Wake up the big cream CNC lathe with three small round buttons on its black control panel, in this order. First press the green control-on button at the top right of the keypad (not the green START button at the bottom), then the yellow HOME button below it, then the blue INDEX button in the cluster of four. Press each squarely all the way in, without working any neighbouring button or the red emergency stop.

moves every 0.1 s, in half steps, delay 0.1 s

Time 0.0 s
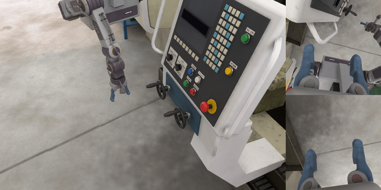C541 R465700477500600500417500445072e446589495 L524564528500600500416500445072e510552585

hold
R500494500 L500494500e500494500
R500480500e500480500 L500480500e500480500
R500462500e500462500 L500462500e500462500
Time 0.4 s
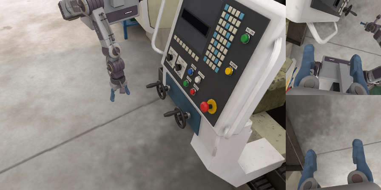C541 R465700477500600500417500445072e446589495 L524564528500600500416500445072e510551585

R500448500e500448500 L500448500e500450500
R500446500e500446500 L500446500e500444500
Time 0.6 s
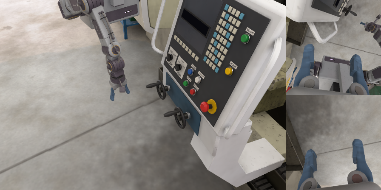C541 R465697477500600500417500445072e446585495 L524561528500600500416500445072e510548585

R500456500e501456498 L500456500e499454502
hold
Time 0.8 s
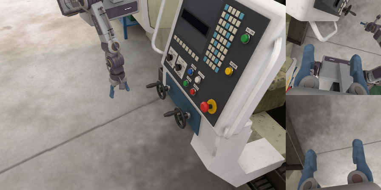C541 R465692477500600500417500445072e446581495 L524556528500600500416500445072e510544585

hold
hold
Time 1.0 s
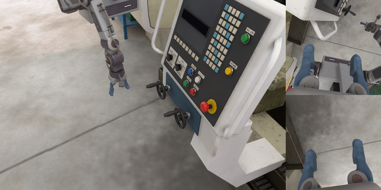C541 R465690477500600500417500445072e446580495 L524554528500600500416500445072e510542585

hold
hold
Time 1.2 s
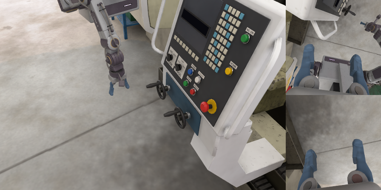C541 R465690477500600500417500445072e446579495 L524554528500600500416500445072e510542585

hold
B501499501
B505494505
B512486512
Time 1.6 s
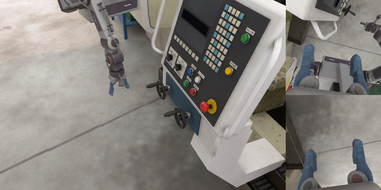C541 R465690476500600500417500445072e446579494 L524554528500600500417500445072e509542585

L500500497 B519477520
B526469526
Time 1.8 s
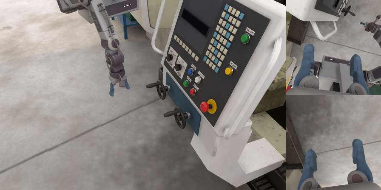C541 R467690471500600500418500442072e447579489 L524554524500600500418500442072e508542581

B533462532
B538456537
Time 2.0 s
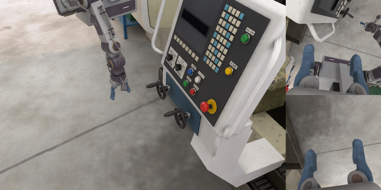C541 R468690465500600500420500440072e448579479 L524554520500600500420500440072e505542574

B542452541
B544450543
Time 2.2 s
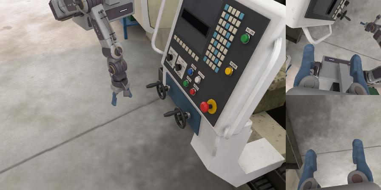C541 R471690454500600500424500435072e451579466 L524554512500600500424500435072e502542564

B545448545
B546448545
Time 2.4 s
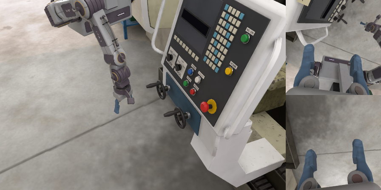C541 R475690441500600500428500431072e454579453 L524554503500600500428500431072e499542554

B545450544
B542453541
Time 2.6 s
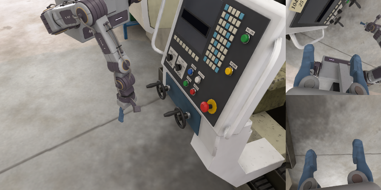C541 R480690429500600500433500426072e459579439 L525554494500600500433500426072e497542543

B538457538
B533462533
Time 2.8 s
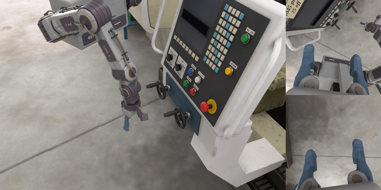C541 R486690419500600500437500422072e463579428 L527554486500600500437500422072e495542534

B527468527
B520475521
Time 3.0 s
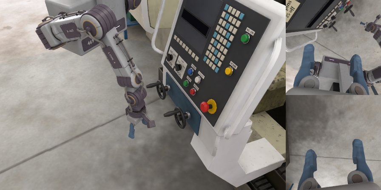C541 R491690411500600500441500419072e467579420 L529554480500600500441500419072e495542527

B514484514
B507493507
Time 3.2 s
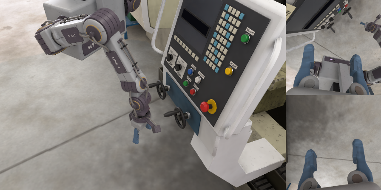C541 R494690405500600500444500417072e470579415 L530554476500600500444500417072e494542523

hold
hold
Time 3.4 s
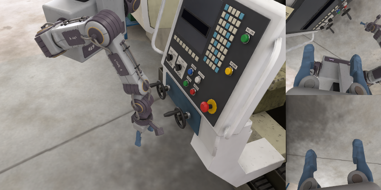C541 R495690405500600500444500417072e470579415 L530554475500600500444500417072e495542522

hold
hold
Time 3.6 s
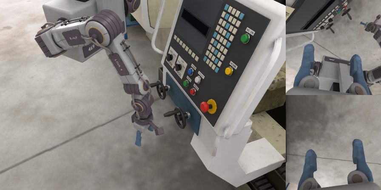C541 R495690405500600500444500417072e470579415 L530554476500600500444500417072e494542523

R515478503499494489460
R533454507497486479460
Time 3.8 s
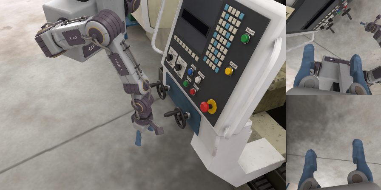C541 R495690405501600500444500417072e470579415 L530554476500600500444500417072e494542523

R555424508496480468460
R568404510496476463500
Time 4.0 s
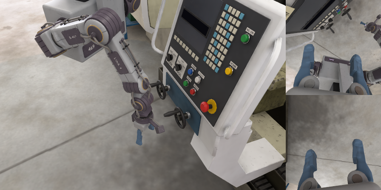C541 R499685406509600499449504414072e468575416 L530554476500600500444500417072e494542523

R576392513495474459500
R579386513494474457500
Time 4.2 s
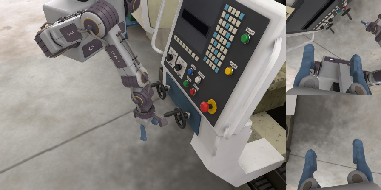C541 R503679406516599499453506412072e465569417 L530554476500600500444500417072e494542523

R579384513496474456460
R579382513496474456460
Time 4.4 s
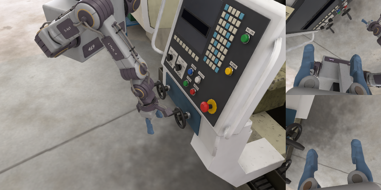C541 R509670408527596499460510409059e462564419 L530554476500600500444500417072e494542523

R580380512496472456460
R579380513495472455460
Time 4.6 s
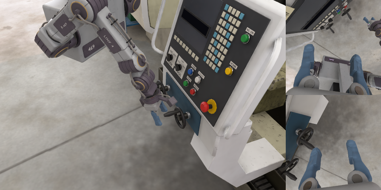C541 R516659409541591501470514406037e458560419 L530554476500600500444500417072e494542523

R579378513493472456463
R579378513493472456500
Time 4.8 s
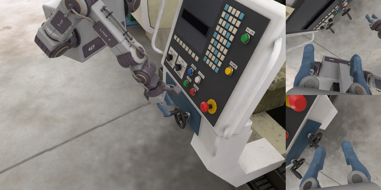C541 R522650410551586503479515403019e455557419 L530554476500600500444500417072e494542523

R579378515493474456500
R579380515496474456500
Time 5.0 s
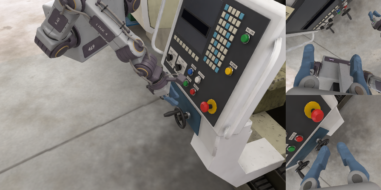C541 R527643411558581505486516402006e452555420 L530554476500600500444500417072e494542523

R579380515496474456500
R579380513496472456500
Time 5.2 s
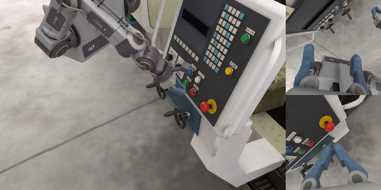C541 R534631412568572509496516401000e450554419 L530554476500600500444500417072e494542523

R578380516495472455500
R578380516495472455500
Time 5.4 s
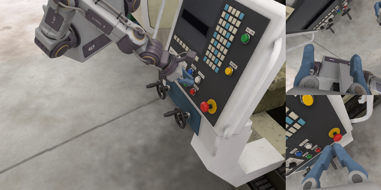C541 R541622414575564514506514401000e449554418 L530554476500600500444500417072e494542523

R580382517495472455500
R581384519495474455500
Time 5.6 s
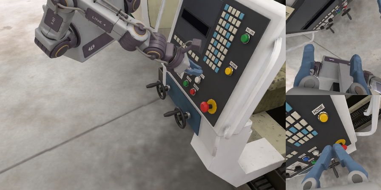C541 R545615415580557517512512402000e449554417 L530554476500600500444500417072e494542523

R581390519495474455500
R577398519493474456500
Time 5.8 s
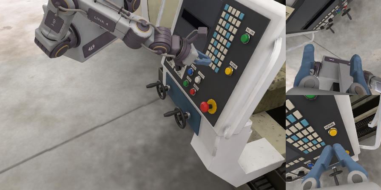C541 R553604417586546524523508403000e451556415 L530554476500600500444500417072e494542523

R569416517496476461500
R559434515496480468500
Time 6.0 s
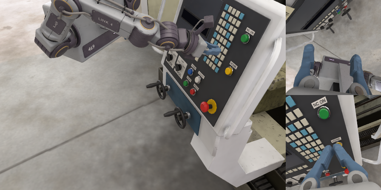C541 R557598418588539528528505404000e454559414 L530554476500600500444500417072e494542523

R540458510499488478500
hold
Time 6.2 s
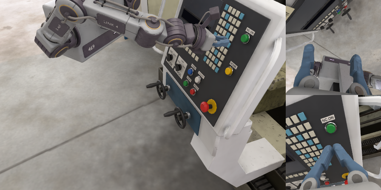C541 R562593419589532532534502406000e456562413 L530554475500600500444500417072e494542523

R508492502501498493500
hold
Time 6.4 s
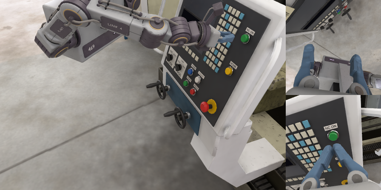C541 R564592419590529534535500406000e457563413 L530554476500600500444500417072e494542523

hold
hold
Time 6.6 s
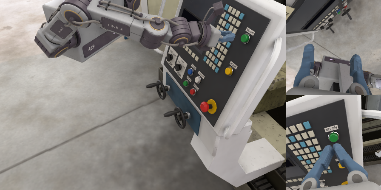C541 R564591419590528534535500406000e457563413 L530554476500600500444500417072e494542523

R515508506
R531514510
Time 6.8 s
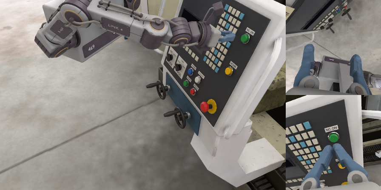C541 R565592420590528534535500406000e457563413 L530554475500600500444500417072e494542523

R543520515
R546520518
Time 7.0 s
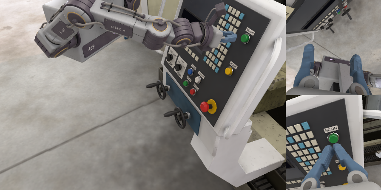C541 R568593421590528534535500406000e460565414 L530554476500600500444500417072e494542523

R543518515
R538514515
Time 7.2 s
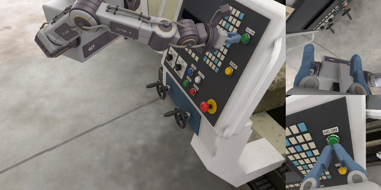C541 R571595422590528534536500407000e463568414 L530554476500600500444500417072e494542523

R529510511
R523506508
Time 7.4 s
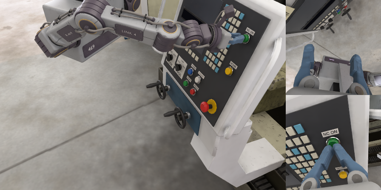C541 R574595423590528534535500406000e465571415 L530554476500600500444500417072e494542523

R516504505
R514504504
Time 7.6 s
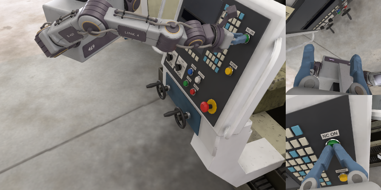C541 R575596423590528534535500406000e466572416 L530554476500600500444500417072e494542523

R512504505
R512504505
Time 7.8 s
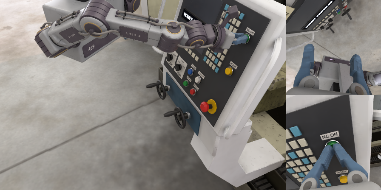C541 R575596424590528534535500406000e467573416 L530554475500600500444500417072e494542523

hold
R509504504
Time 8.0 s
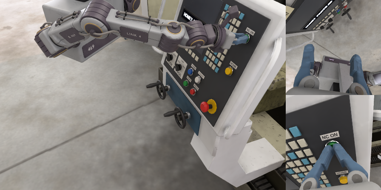C541 R575596424590528534535500406000e467573416 L530554475500600500444500417072e494542523

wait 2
R488498495
R468496488
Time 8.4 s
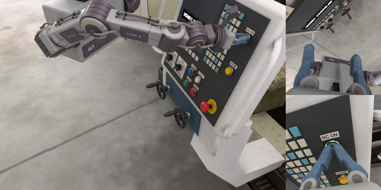C541 R575596424590528534535500406000e467573416 L530554476500600500444500417072e494542523

R445512480
R434540475
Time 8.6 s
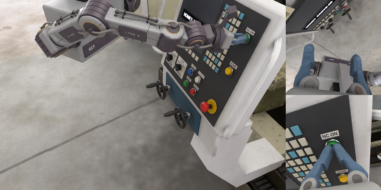C541 R572596422590527534535500406000e464570415 L530554476500600500444500417072e495542523

R436578476
R448608481
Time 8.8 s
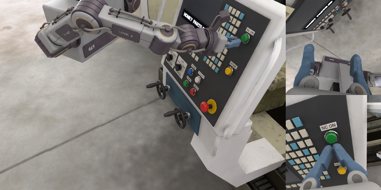C541 R567600420590527534535500406000e461568413 L530554476500600500444500417072e495542523

R469628490
R489632497500498500500
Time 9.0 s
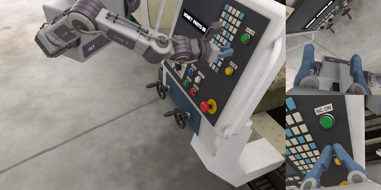C541 R564612419590528534535500406000e461570411 L530554476500600500444500417072e495542523

R509608504
R520576507
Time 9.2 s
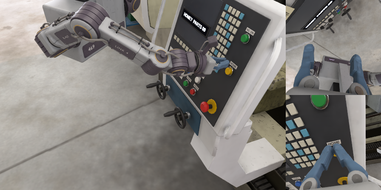C541 R564619419590528534536500407000e464575409 L530554476500600500444500417072e494542523

R521540509
R518522508
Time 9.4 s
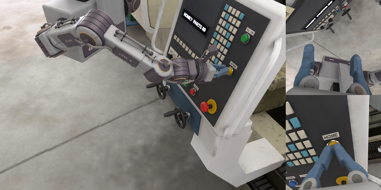C541 R566624420590527535536500407000e466578409 L530554476500600500444500417072e494542523

R516510507
R512506505
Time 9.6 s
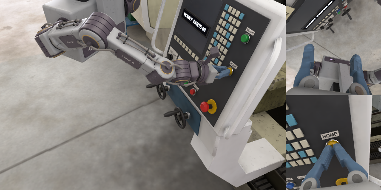C541 R567625420590527535536500407000e467580410 L530554476500600500444500417072e494542523

R511504503
R511504503
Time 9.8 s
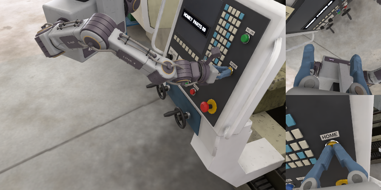C541 R568625421590527535536500407000e467580410 L530554475500600500444500417072e494542523

hold
hold
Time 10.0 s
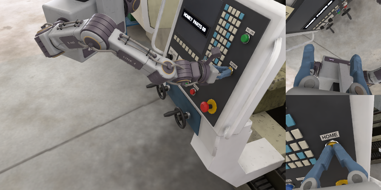C541 R568625421590527535536500407000e467580410 L530554475500600500444500417072e494542523

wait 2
R488496495
R467494491
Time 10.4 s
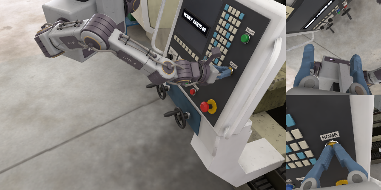C541 R568625421590527535536500407000e467580410 L530554475500600500444500417072e494542523

R439500502
R418512521
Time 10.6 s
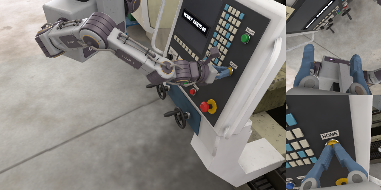C541 R564624420590527534536500407000e465577409 L530554476500600500444500417072e495542523

R408534553
R409554578
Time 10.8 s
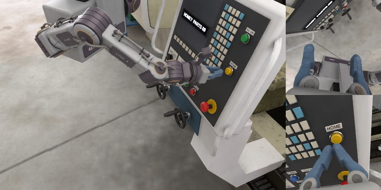C541 R557626423590527534536500407000e463573409 L530554476500600500444500417072e495542523

R416570600
R424578611
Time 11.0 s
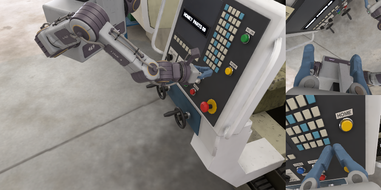C541 R551631430590527534536500407000e462572410 L530554476500600500444500417072e495542523

R436584618
R446588622
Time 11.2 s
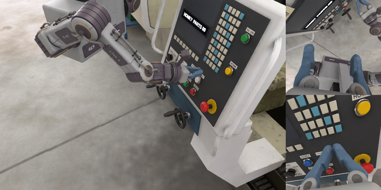C541 R545637438590527534536500407000e464573411 L530554476500600500444500417072e495542523

R463588622
R477584614
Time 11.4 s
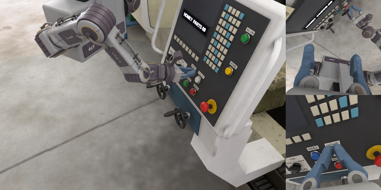C541 R542644448590527534536500407000e468577414 L530554476500600500444500417072e494542523

R494566592
R507548565
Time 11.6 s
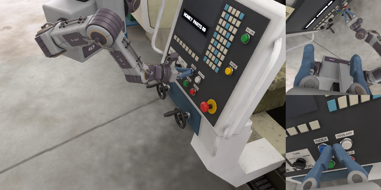C541 R541651457590527534536500407000e472582417 L530554476500600500444500417072e494542523

R514528538
R516516521
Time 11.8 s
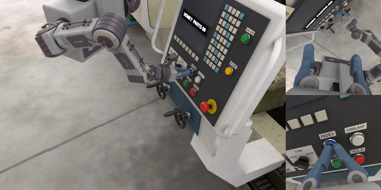C541 R542653460590527534536500407000e474584419 L530554476500600500444500417072e494542523

R513508511
R513504507
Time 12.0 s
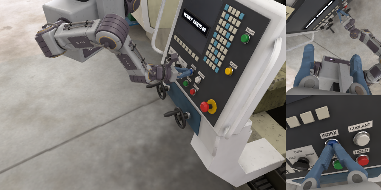C541 R543654461590527534536500407000e475585420 L530554475500600500444500417072e494542523

R511502503
R511502503
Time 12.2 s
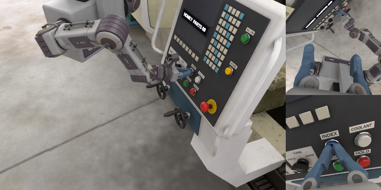C541 R544654461590528534536500407000e475586420 L530554475500600500444500417072e494542523

R508502502
hold
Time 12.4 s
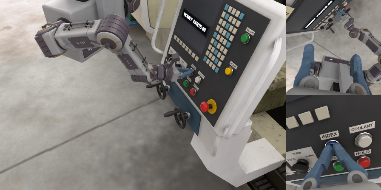C541 R544654461590528534536500407000e475586420 L530554475500600500444500417072e494542523

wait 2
R488496495
R465488487500502500540e487486480
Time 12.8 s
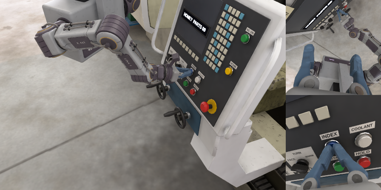C541 R544654461590528534536500407000e475586420 L530554475500600500444500417072e494542523

R436480476500502500540
R413472468500502500540
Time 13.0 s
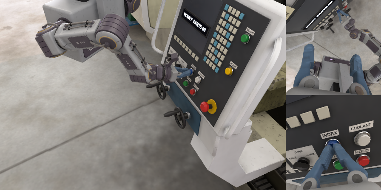C541 R538652459590528534535500406005e474584418 L530554476500600500444500417072e494542523

R404470464500500500540
R404470464500500500540
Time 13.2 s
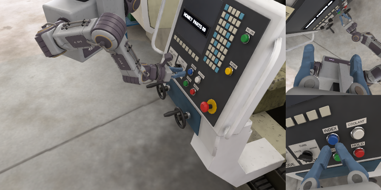C541 R531650456590528534535500406021e471581415 L530554476500600500444500417072e494542523

R411472467500500500540
R424476471502500499540
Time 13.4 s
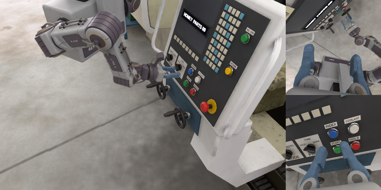C541 R524648454590528534535500406039e469580412 L530554476500600500444500417072e494542523

R447482479501500497538
hold
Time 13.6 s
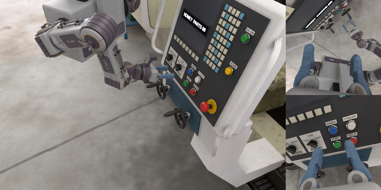C541 R520647452590528534535500406053e466580409 L530554476500600500444500417072e494542523

hold
hold
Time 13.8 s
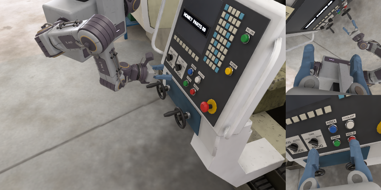C541 R519646452590528534535500406072e466580408 L530554476500600500444500417072e494542523

hold
hold
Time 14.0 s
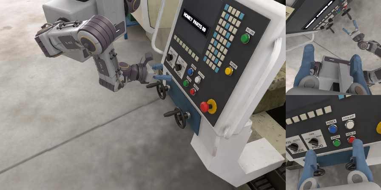C541 R519646452590527534535500406072e466580408 L530554476500600500444500417072e494542523

hold
hold
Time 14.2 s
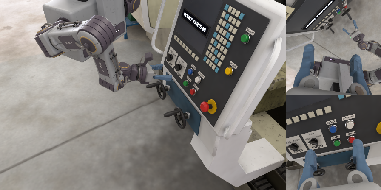C541 R519646452590527534535500406072e466580407 L530554476500600500444500417072e494542523

hold
hold
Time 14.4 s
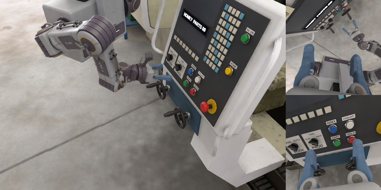C541 R519646452590527534535500406072e466580407 L530554476500600500444500417072e494542523

hold
hold
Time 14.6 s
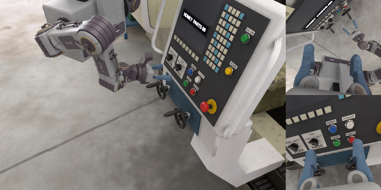C541 R519646452590527534535500406072e466580407 L530554476500600500444500417072e494542523

hold
hold
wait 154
done
